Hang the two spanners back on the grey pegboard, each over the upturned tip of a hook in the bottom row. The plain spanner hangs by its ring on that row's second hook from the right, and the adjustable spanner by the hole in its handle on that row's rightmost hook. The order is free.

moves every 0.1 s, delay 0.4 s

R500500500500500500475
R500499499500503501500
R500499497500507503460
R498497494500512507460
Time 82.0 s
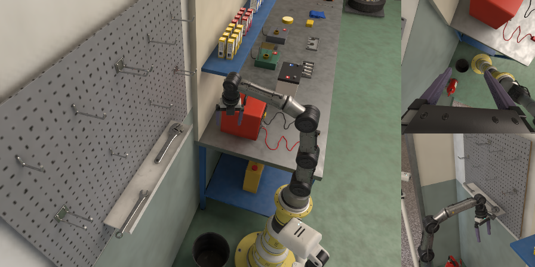C547 R529710462502599514600499497080e592667424

R494494491500519511466
R490492490500524513500
R486491492499525514500
R482489493497525515500
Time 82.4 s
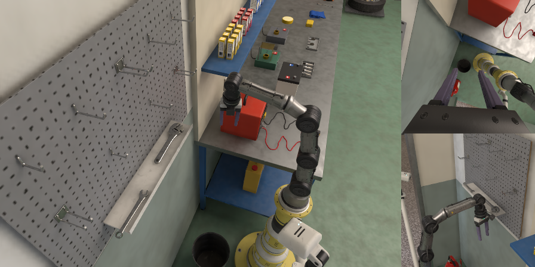C547 R529710461499599514599502490043e593666424

R478487493496525516500
R477485493495525517500
R477484493493525517500
R476484493492524516500
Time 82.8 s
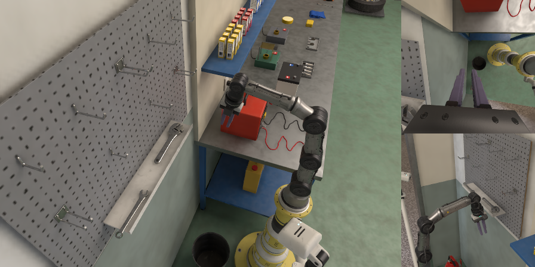C547 R523706457485597516587521456016e598666421

R475484492491524516500
R476483492489524516500
R476482491488523516500
R476483491486522516500
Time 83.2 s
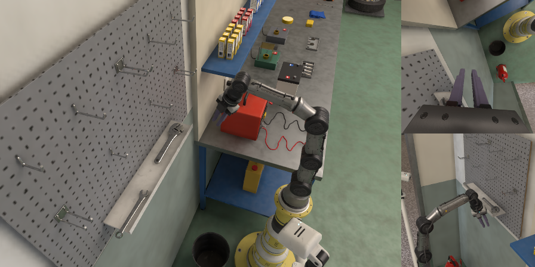C547 R513699454467593517556534425016e599665421

R477484491485522516500
R479484490484521515500
R480485489483520514500
R481486489482520513500
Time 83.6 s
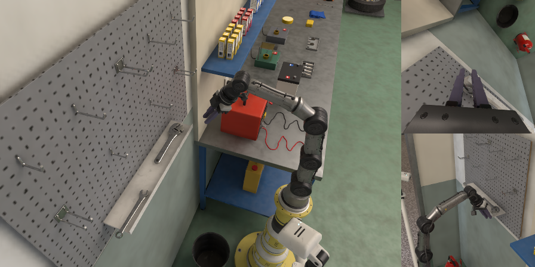C547 R502691450451586516517528405016e598665420

R482487488480520513500
R483489488479519512500
R485491488478518511500
R486493487478518510500
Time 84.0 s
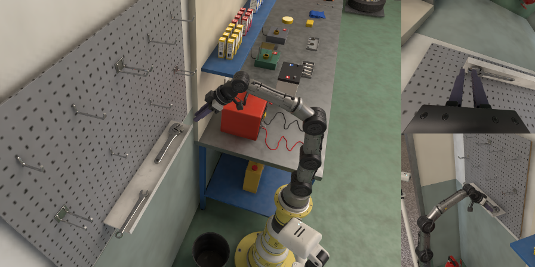C547 R494685446439578514486506401016e597666420

R488495486477518509500
R489497487476517509500
R490498487476517508500
R491500487475517506500
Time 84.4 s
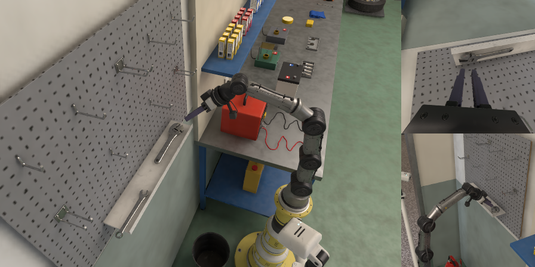C547 R486680441429570510459471413016e596666420

R491502487474516506500
R491504487475515505500
R492505488476514504500
R489506493480511503500
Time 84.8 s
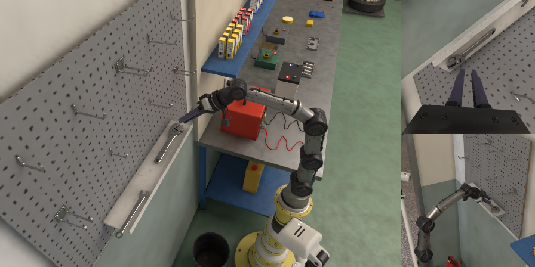C547 R481679435423563506445439443016e597666419

R484508499487508502500
R483508503493504501500
R487506503
R492504503
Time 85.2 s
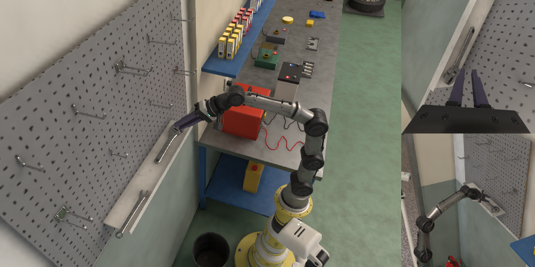C547 R477680429419558500442419489016e597666419

hold
hold
hold
R499505501
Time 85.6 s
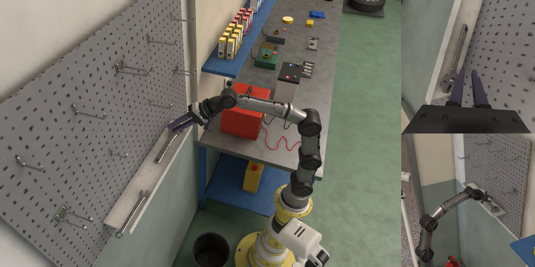C547 R471683429418558499442418500016e592667420

R496512501
R495518501
R495520500
R496518500
R499515500
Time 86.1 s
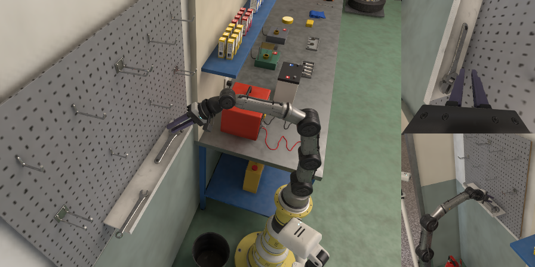C547 R470684430418557499443418499016e591667420

R500515500
R499514500
R500513501
R501512503499501496500
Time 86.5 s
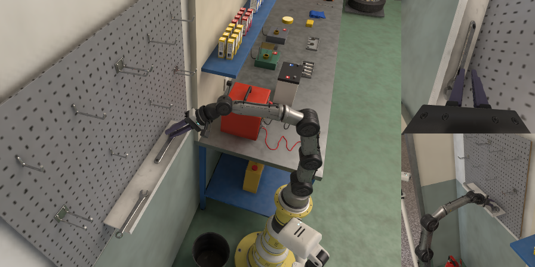C547 R468691430418557499443418499015e591667420

R503511508499502497500
R504511513500503497500
R506510518500504497500
R508510522500506497500
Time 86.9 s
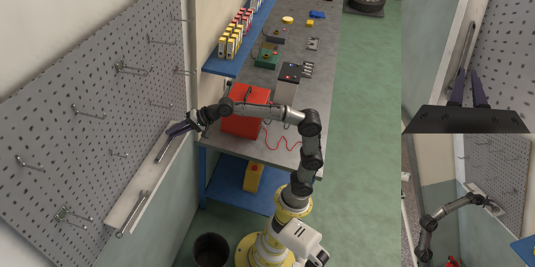C547 R468691430416555499445416499014e592667420

R509509523500506497500
R509509522499505497500
R508508520499505497500
R506508515500504497500
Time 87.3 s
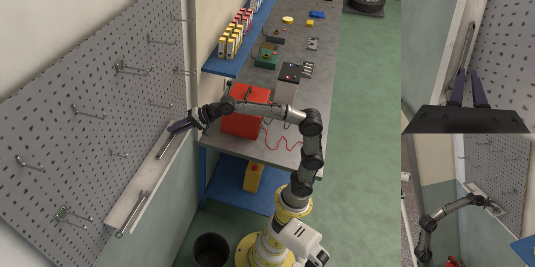C547 R469691434416555502445416501014e593667420

R503508509
R501508504
hold
hold
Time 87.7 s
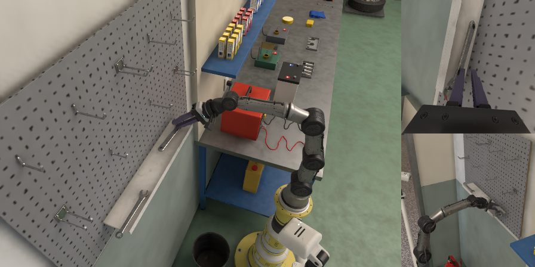C547 R473691443417555508445417506015e596666420

R501499501500500499500
R502497501500501499500
R505493502500502502500
R508490504501503506500
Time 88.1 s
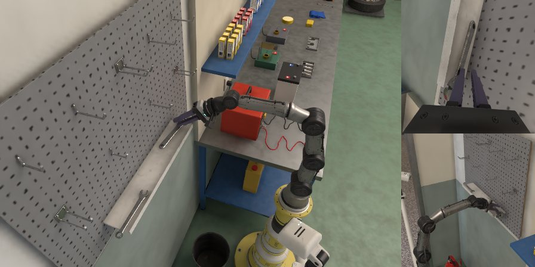C547 R474691446418556511445417507015e596666421

R511492507502505510500
R514495509503507513500
R515497511504507515500
R516497511504506515500
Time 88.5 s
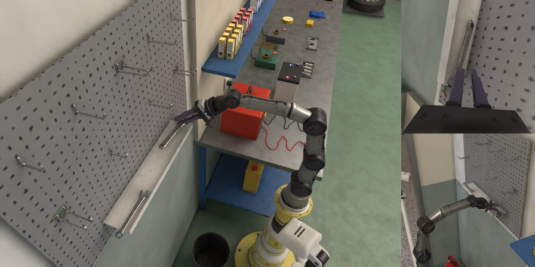C547 R476690446417555512445417508016e597666420

R520498512503506514500
R523498513504506514503
R518498513504505510500
R511499509502502506500
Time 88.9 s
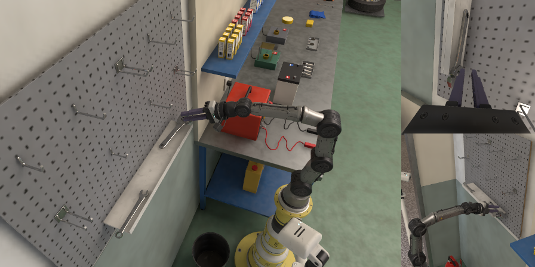C547 R481687450410538521463407508016e608666417

R507501504501499504500e506506497
R507502502501498504500e505506496
R507501503500498504500e505503496
R507502504501498504508e503500497
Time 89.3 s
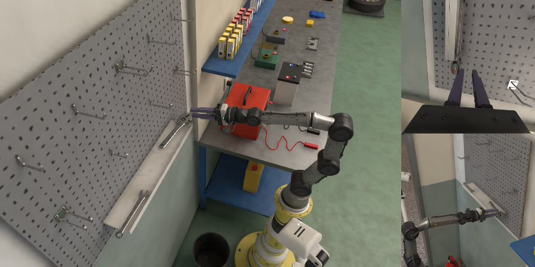C547 R490686456406517531484401505019e618667414

R505505503501495504500e498496497
R503511501501490504514e492494498
R502515498501487504500
R503517497500485504504
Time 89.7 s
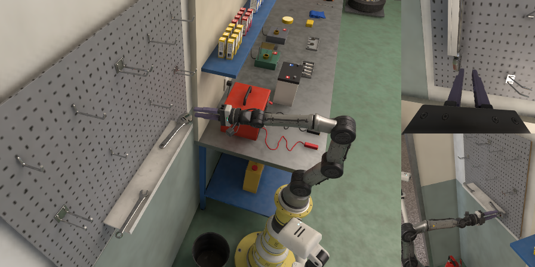C547 R493687457405510529490401503019e620669413

R503516497500486504500
R502512498501489503500
R501507499501493502500
hold
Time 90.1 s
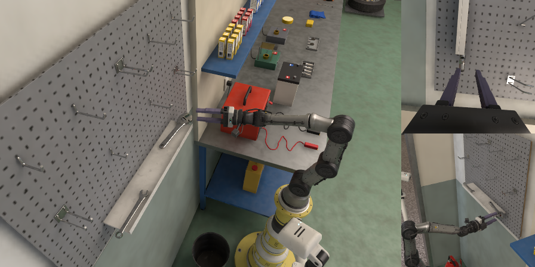C547 R495692457401504514496400501039e617667412

hold
R499499500
R494499500
R488499499
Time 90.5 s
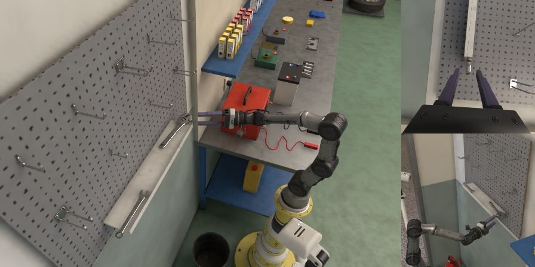C547 R496697456400500499500400500039e611667415

R483499499
R481499500500500500496
R482500500
R483499500500500500496
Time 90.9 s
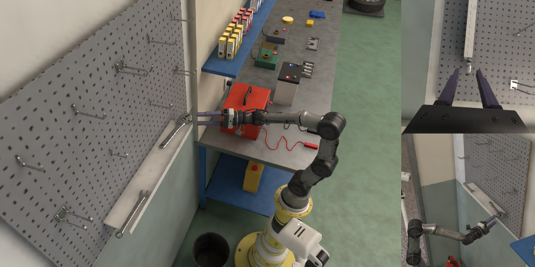C547 R494696456400500499500400500039e610667416

R483500500
R483500500
R485500500
R488500500
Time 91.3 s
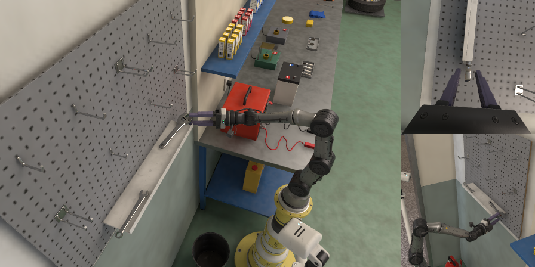C547 R486696456400500499500400500031e605667419

R494500500
hold
hold
R500500500500500500468
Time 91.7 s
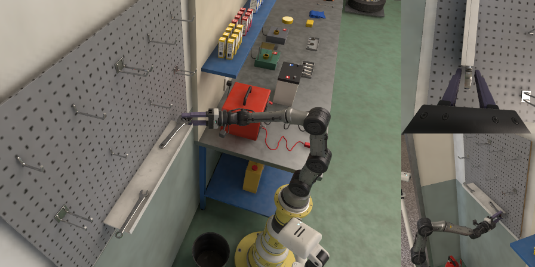C547 R479696456400500499500400500031e600667422

hold
hold
hold
hold
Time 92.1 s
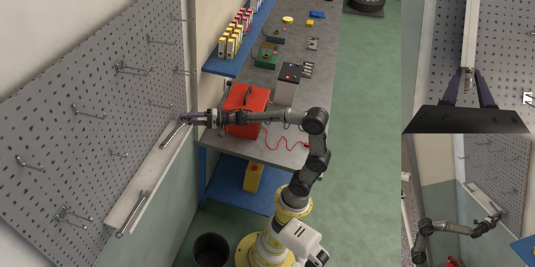C547 R478696456400500499500400500031e599668423

hold
R500493500
R500486501
R501476501499501501500
R503471501499501502500
R509474502499504504500
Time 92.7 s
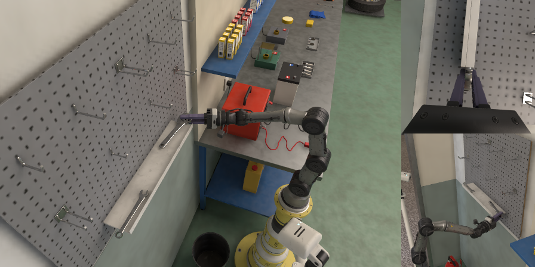C547 R478696456400501499499400499013e599668423

R516480503498509506500
R523484503497512508500
R527488504497513508500
R529490504497514509500
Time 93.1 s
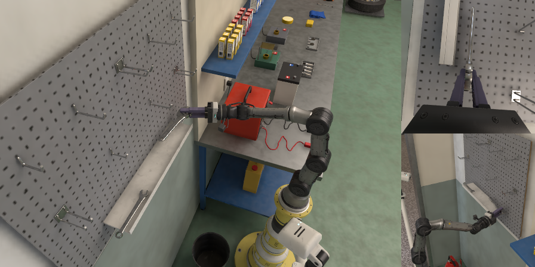C547 R478687456400500500500400500013e602667421

R529490504497515509500
R529489505497515509500
R528488505497515509500
R526488506497515509500
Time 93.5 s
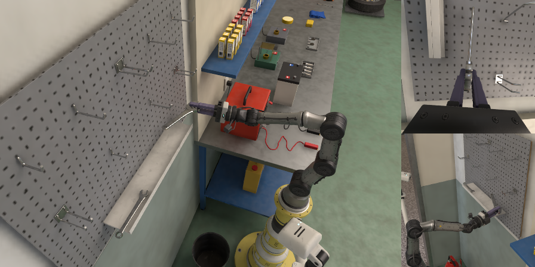C547 R489680458403488520513401502013e612667415

R525488507497515509500
R525488507497515510500
R525489507497515510500
R525488507497515509500
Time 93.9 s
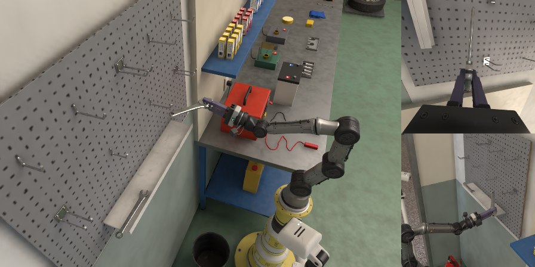C547 R502675460412477542526404502013e623669412

R525488507497515509500
R525488506497515510500
R525488506498515510500
R526488506498515509500
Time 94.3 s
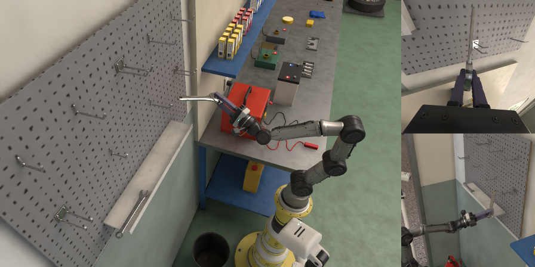C547 R513670463429468562540408498013e627670414

R525489506497515509500
R523490505497514509500
R518492505498513508500
R504497507499509506500
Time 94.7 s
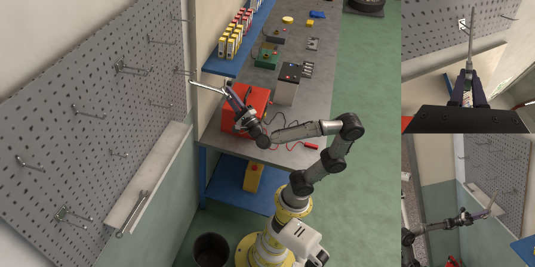C547 R525665466450462578551414491013e627669417

R491502508500504503500
R488503507
R489503505
R493502502
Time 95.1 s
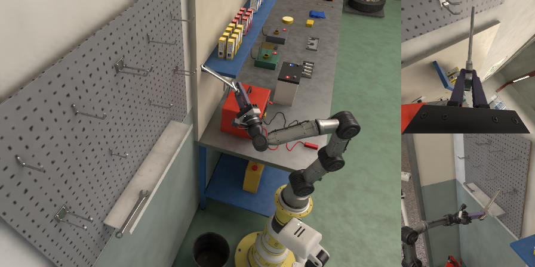C547 R534662468470461587558420485013e623669418

hold
hold
hold
R498503500
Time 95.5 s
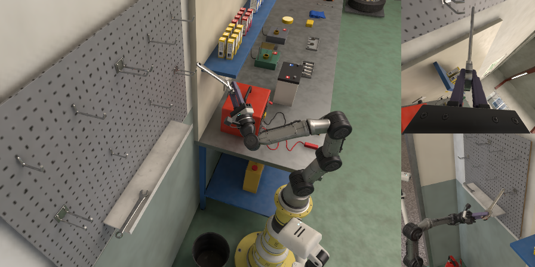C547 R529663471474461588559421482013e616668417

R497506500
R497507501
R497506501
R497506501
R498506501
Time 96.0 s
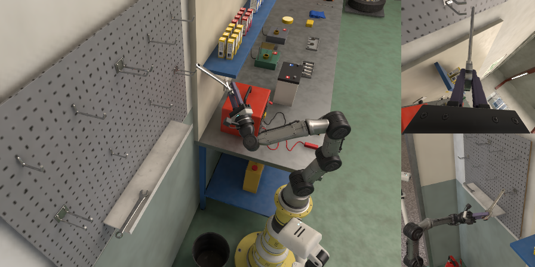C547 R528664471474461588559421483013e615668417

R498505501
R497505502500500501500
R495507502500499504500
R493510503501498507500
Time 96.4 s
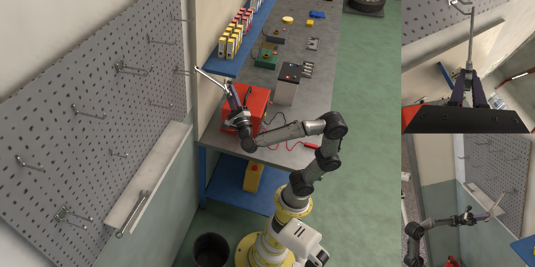C547 R527667471474461588559421483013e612668417

R490514504501498510500
R487516504500497512500
R485516504500496513500
R484515505500496514500
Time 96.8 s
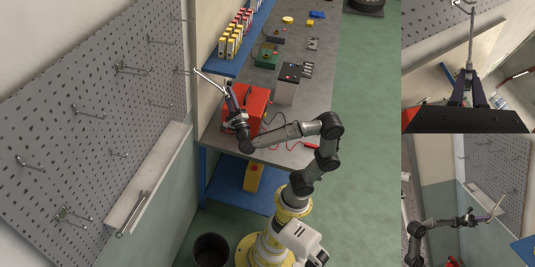C547 R525671472474460588562423483013e610668417

R482514505500496515500
R482512504500495515500
R481511504500495514500
R479510504500496514500
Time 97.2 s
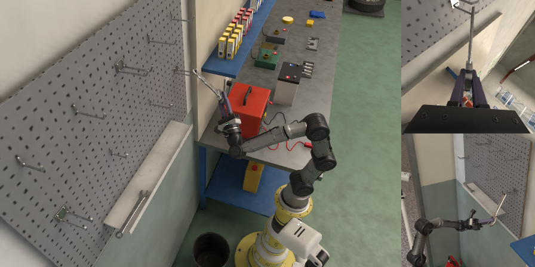C547 R519678474478455587576436486013e598670418

R478508504500496515500
R477507504500496514500
R476506505500496513500
R477505505501496512500
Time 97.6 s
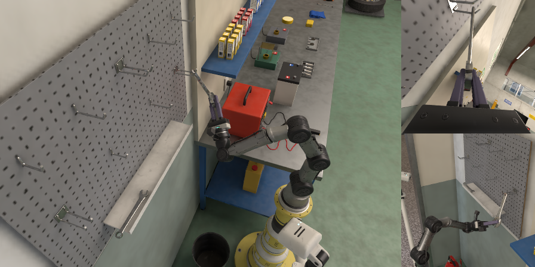C547 R511683476483451585589455492013e584674419

R486503502501497507500
R495501500500499502500
hold
hold
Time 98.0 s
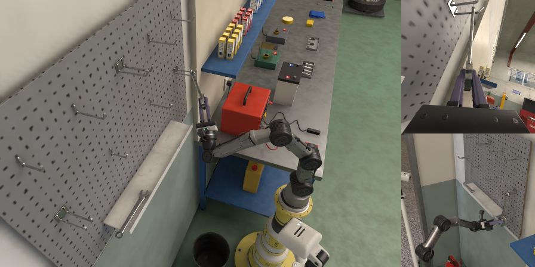C547 R500687478489448585597475497013e570680420

R500500500500500500510
R500500500500500500508
hold
hold
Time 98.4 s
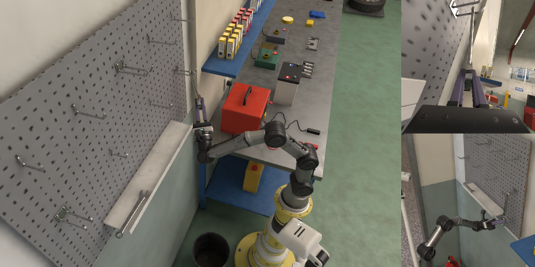C547 R498687478490447584598479499013e566682421

R500500500500500500509
R500501500
R500501499500500500509
R501502497
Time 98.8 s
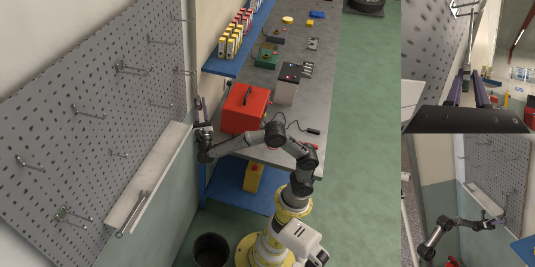C547 R498687478490447584598479499021e566682421

R501504494500500500511
R501508487
R502513479
R503518472
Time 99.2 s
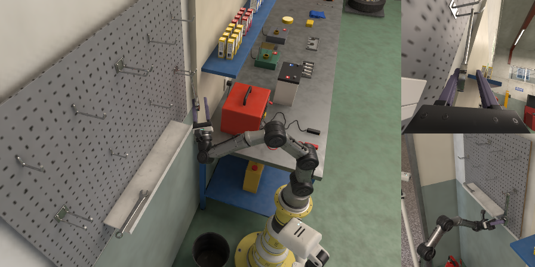C547 R498687478490447584598479499039e566682420

R504520467500500499496
R506515463499497495500
R507509461498494490492
R508502460497491485500
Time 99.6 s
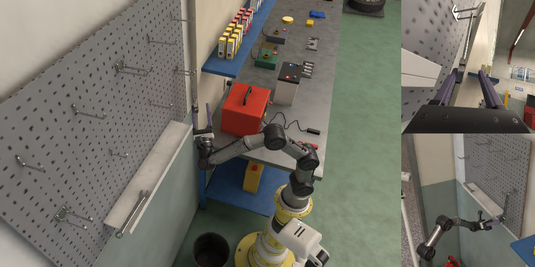C547 R499692471490447584598479499050e565683418

R508498459497489481492
R509496458497488480500
R509497458497488480493
R509497458497488480500
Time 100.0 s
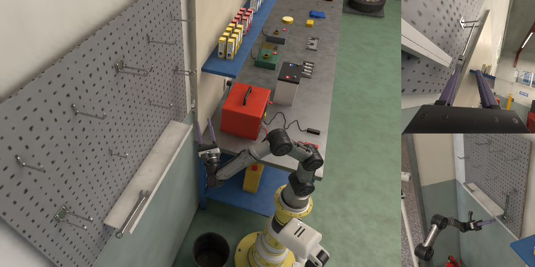C547 R501698454478450584595468506038e568683411

R509497458497488480494
R506497458497487480500
R500497458499487480500
R486495459503486482500
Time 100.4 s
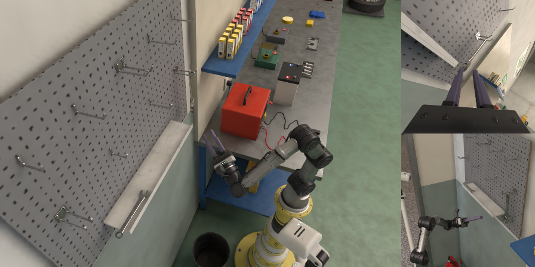C547 R506696435450465579578442524023e587675409

R472492460506484484500
R465492459507483485500
R463492459508483485500
R463492459509483485500
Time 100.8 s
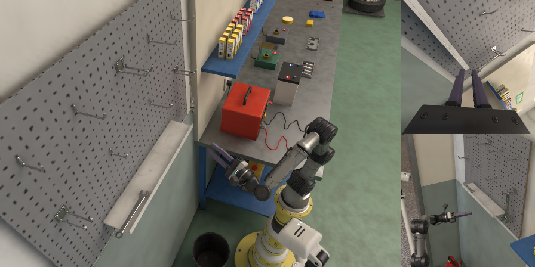C547 R507695416428486567551423538017e602670413

R463492459508482485500
R463493460508482485500
R464493460508483485500
R464494460508483485500
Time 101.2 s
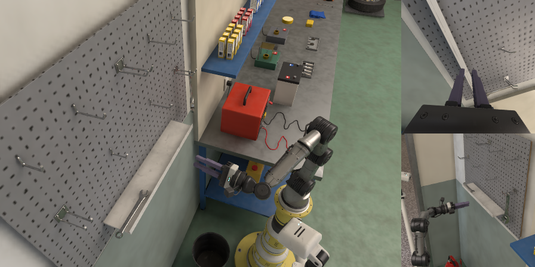C547 R492692397411499546521409537017e602669412

R464494461508483485500
R466494463508483486500
R469493465508484487500
R469494466507485487500
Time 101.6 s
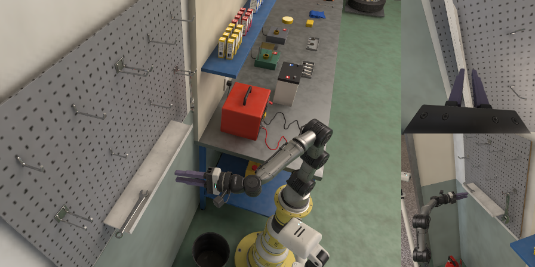C547 R478689381404514525494404528017e596668408

R469495466507485487500
R470498472507486489500
R472502483505489493500
R475505494503494496500
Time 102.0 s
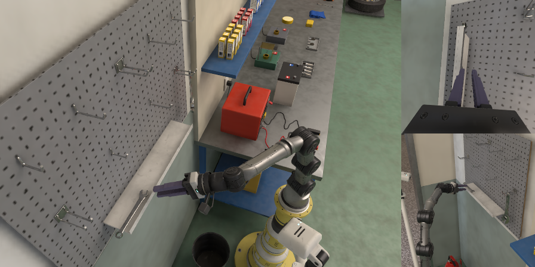C547 R462686362407536502465407510017e584670401

R481505500
R489504503
R496502502
hold
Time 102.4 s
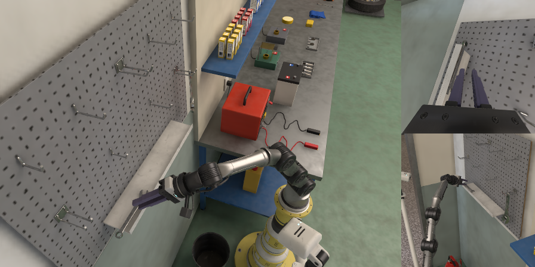C547 R451685353413549491451413495017e565679393

hold
hold
R499503501500499500500
R496509501500498499500
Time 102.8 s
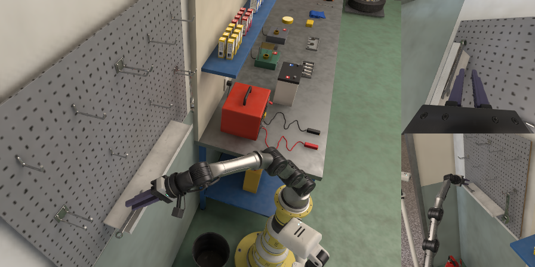C547 R445687353414550490450413493017e559683391

R495513502500498499500
R496515502
R498513501
R499513500
R500513500
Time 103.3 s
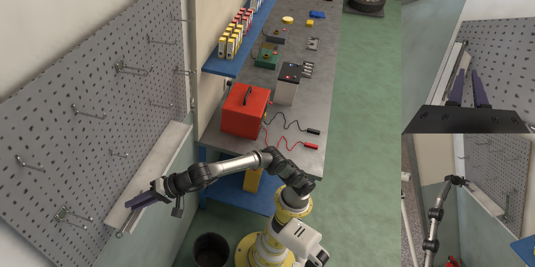C547 R444690353415551488450414493017e559683392

hold
R499512499
R498512498
R497512494501501498500
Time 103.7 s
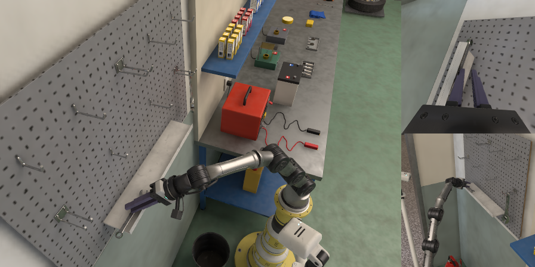C547 R443693354414549487451413493016e560682393

R494511490500503499500
R492511488500504500500
R491510485501504501500
R492510485501504501500
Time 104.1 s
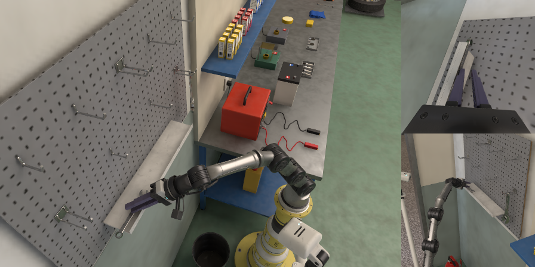C547 R443693353413548487452413493016e560682393

R494510489500504500500
R496509492
hold
hold
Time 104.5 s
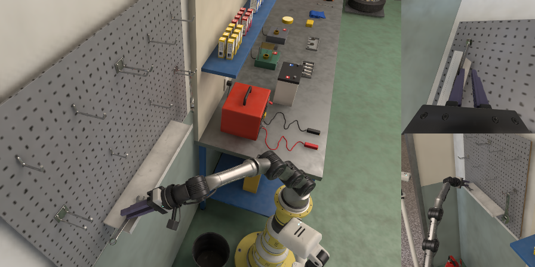C547 R440693348411545492455411496016e557685389

hold
R500500499500500499500
R500499497
R501494492500501502500
R502488487501503506500
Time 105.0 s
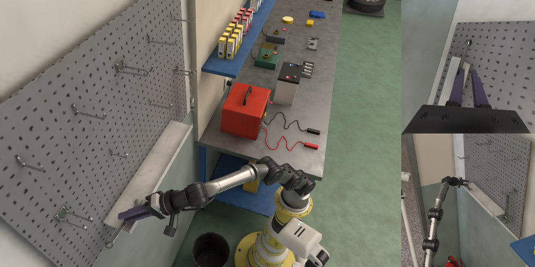C547 R439693346410544494456410497016e555689385

R503489482501505510500
R503493478500506514500
R503498478500505515500
R503504482501505515509
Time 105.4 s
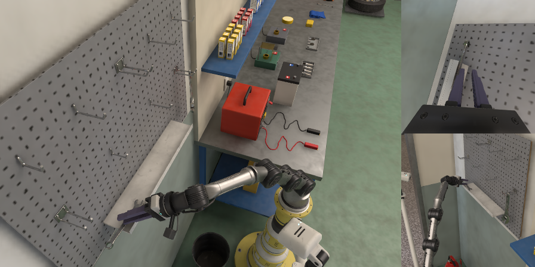C547 R440691343409542495458409498017e554690384

R501514490501506516500
R500521497500506516505
R500521500500504512500
R500514500500503509500
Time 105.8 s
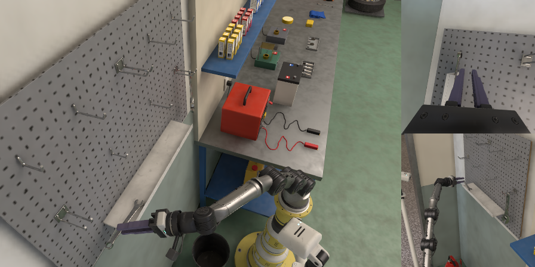C547 R441689334403523504477403500018e557691377

R500507501
hold
R500499501500500501500
R500500500
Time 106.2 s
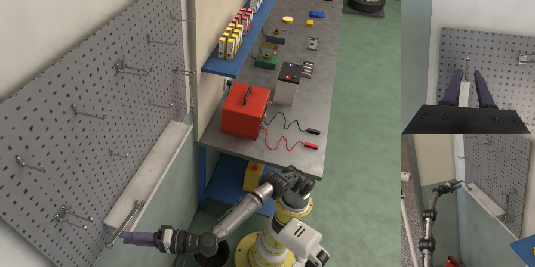C547 R441697333401503511497400500030e559693374

hold
R499500500
R495498501
R490497503500500500493
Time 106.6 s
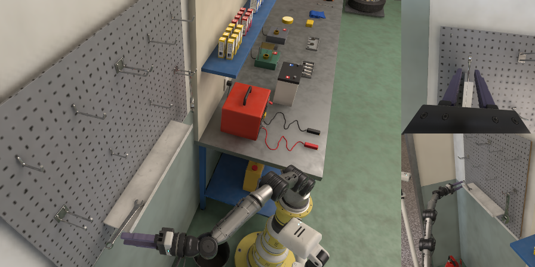C547 R441698333401500512500400500030e558694374

R486498503
R484500502500500499492
R486500502
R489500501
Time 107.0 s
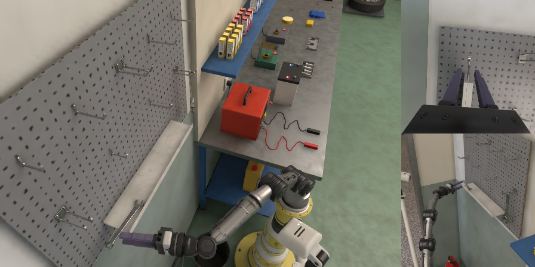C547 R440697333401500512500400500030e558694373

R494500501
hold
R500500500
R500500500500500501480
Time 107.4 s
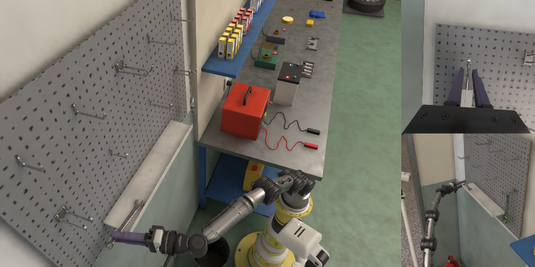C547 R434698334401501512499400500019e553698373

hold
R500500500500500500500
hold
hold
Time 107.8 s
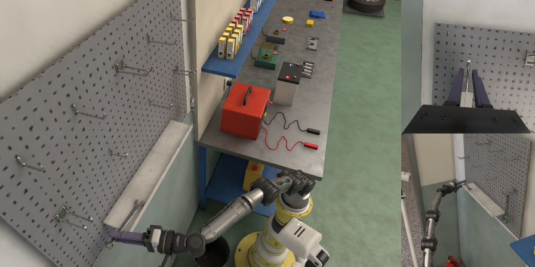C547 R433697334401500512500400500019e552699372

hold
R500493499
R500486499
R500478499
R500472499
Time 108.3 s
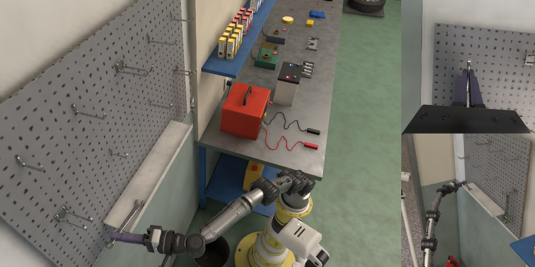C547 R433697334401500512500400500003e552700372

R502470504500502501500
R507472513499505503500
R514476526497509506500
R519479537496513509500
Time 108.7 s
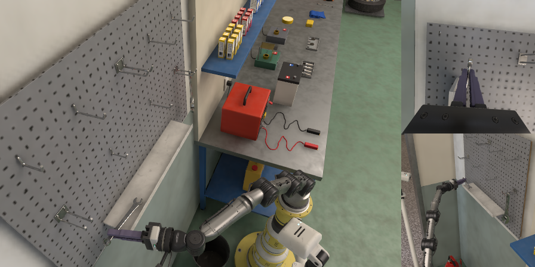C547 R432692334401500512500400500005e551700372

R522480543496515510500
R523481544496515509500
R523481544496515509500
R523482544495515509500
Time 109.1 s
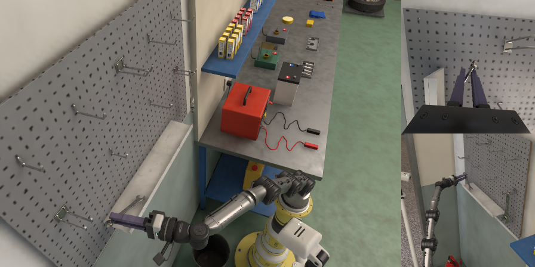C547 R437678342403494522507400503014e553698373

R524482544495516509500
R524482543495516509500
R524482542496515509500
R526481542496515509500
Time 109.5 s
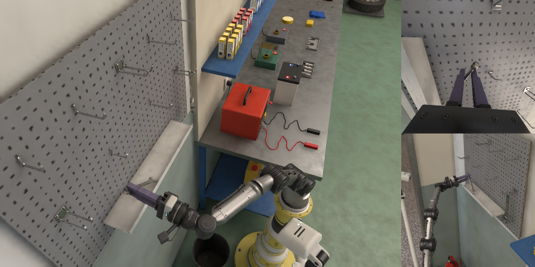C547 R447670362412483544522403506007e559690378

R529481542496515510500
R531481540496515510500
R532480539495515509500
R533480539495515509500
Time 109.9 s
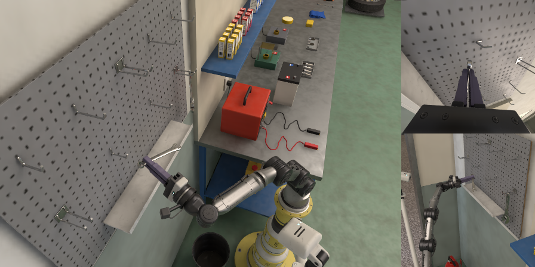C547 R456663379425476562536407506003e561686383

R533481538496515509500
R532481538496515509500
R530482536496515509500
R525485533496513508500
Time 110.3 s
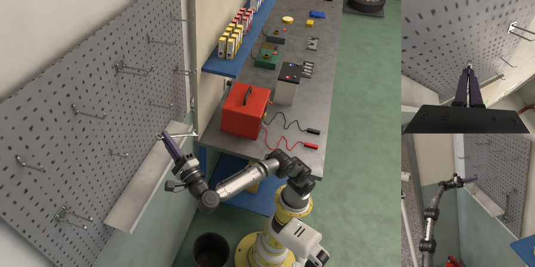C547 R472653399448471581552414502003e564682388

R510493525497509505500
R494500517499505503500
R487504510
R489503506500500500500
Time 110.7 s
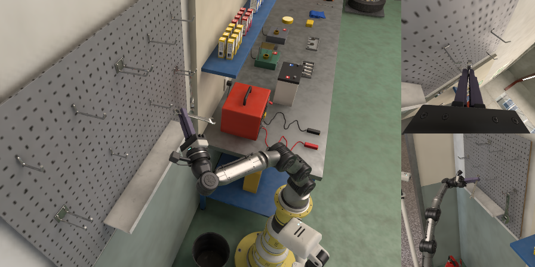C547 R485645416472471591563422495003e565680393

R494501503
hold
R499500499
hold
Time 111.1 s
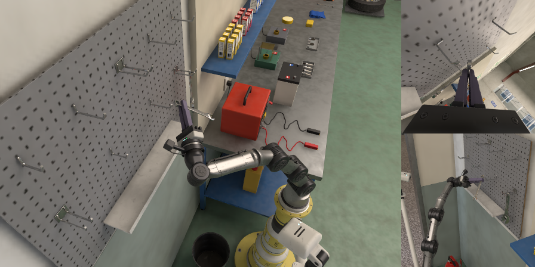C547 R483645423479472594565425492003e560682394

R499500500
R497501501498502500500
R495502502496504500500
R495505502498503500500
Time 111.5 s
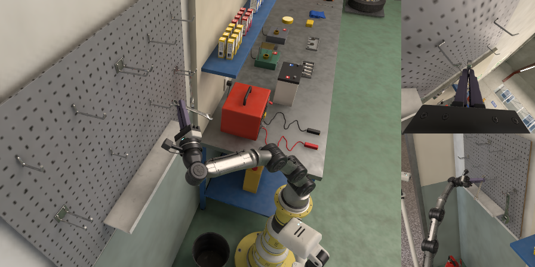C547 R482645423479472594565424492003e559683394

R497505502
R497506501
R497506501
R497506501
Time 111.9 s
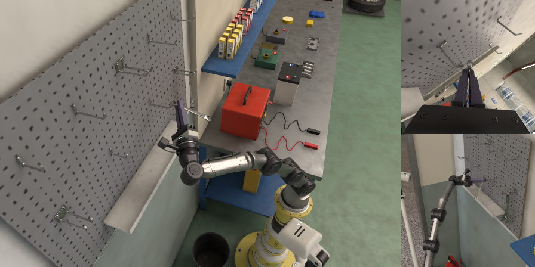C547 R481646424482476595565424493003e555686393

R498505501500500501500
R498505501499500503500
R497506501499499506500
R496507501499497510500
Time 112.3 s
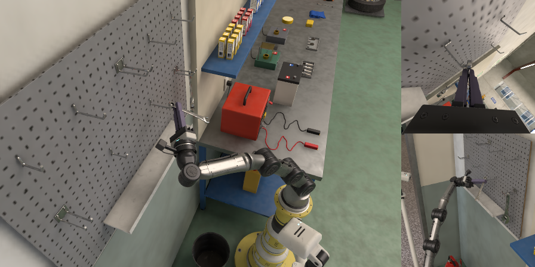C547 R480648424482475595565424492003e554687393

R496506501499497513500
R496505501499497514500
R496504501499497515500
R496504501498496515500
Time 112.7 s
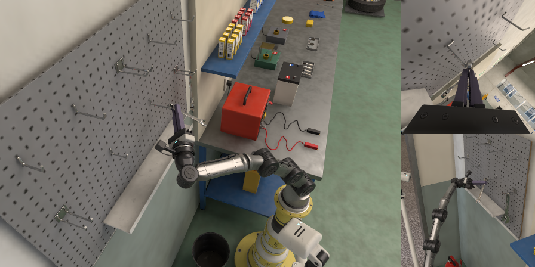C547 R478651425483475595570429494003e553687393

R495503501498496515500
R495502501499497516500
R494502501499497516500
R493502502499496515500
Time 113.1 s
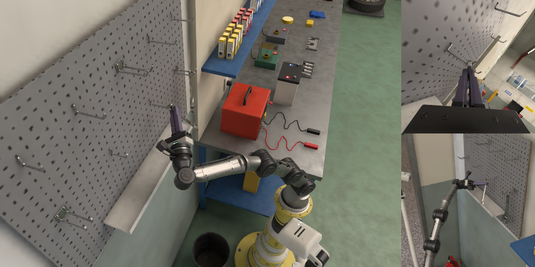C547 R477653425484473595583444498003e552689393

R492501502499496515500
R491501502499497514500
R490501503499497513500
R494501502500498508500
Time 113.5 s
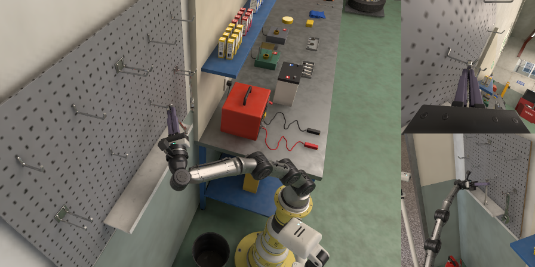C547 R474654425485472595594466504003e548692393

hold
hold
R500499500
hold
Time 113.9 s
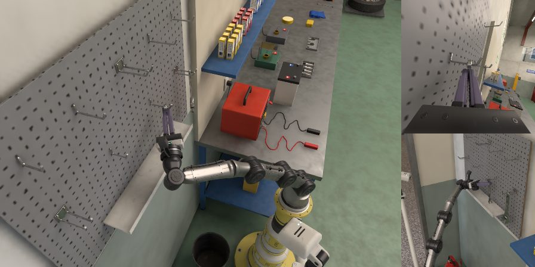C547 R470655427487471595599489510003e543697392

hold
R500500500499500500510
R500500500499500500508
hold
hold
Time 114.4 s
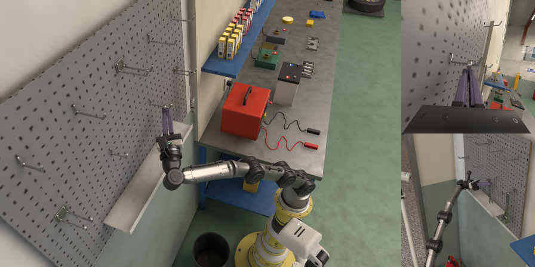C547 R470655427487470595599489511003e543697392

R500501500500500500509
R500501499
R500501498500500500510
R500501496
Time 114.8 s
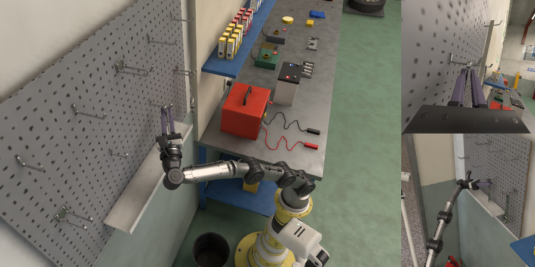C547 R470655427487471595599490511011e542698392

R501501494500500500509
R501503489
R502505484500500500503
R505507477
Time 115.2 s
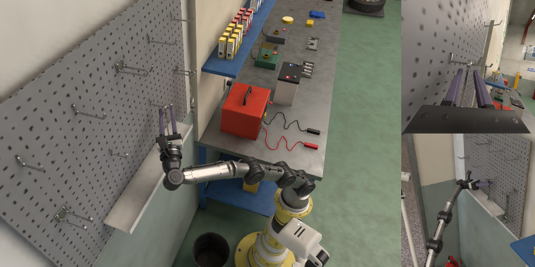C547 R470655426487471595599490511026e542698392

R508508473500499500515
R515507476501497500500
R524503482500495500520
R531501487499493500500
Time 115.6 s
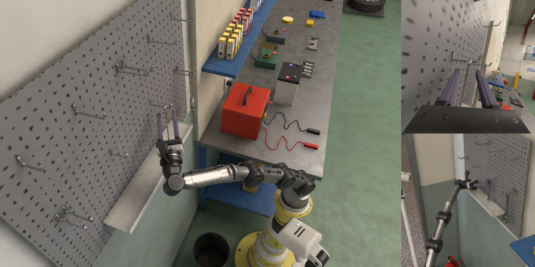C547 R470656421487471595599489511038e542699389

R532501490500493500513
R526500494500495500500
R516500496499496500500
R508500498
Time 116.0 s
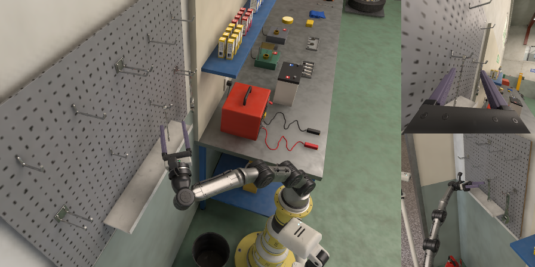C547 R477659411482470594598489515067e551692386

hold
hold
hold
hold
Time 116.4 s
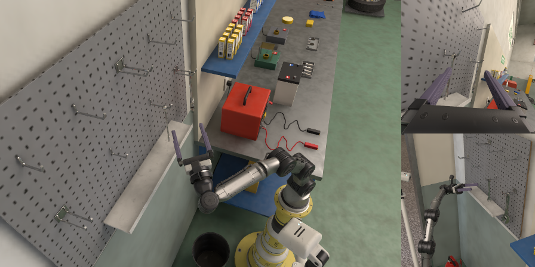C547 R489659408474470592596489524080e566682390

hold
hold
hold
hold
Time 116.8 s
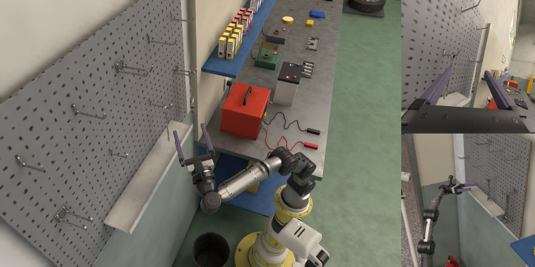C547 R489659408473471592596490525080e567682390

hold
hold
hold
hold
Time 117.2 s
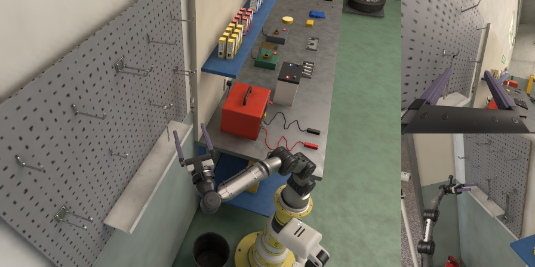C547 R489659408474471592596490524080e567682390

done
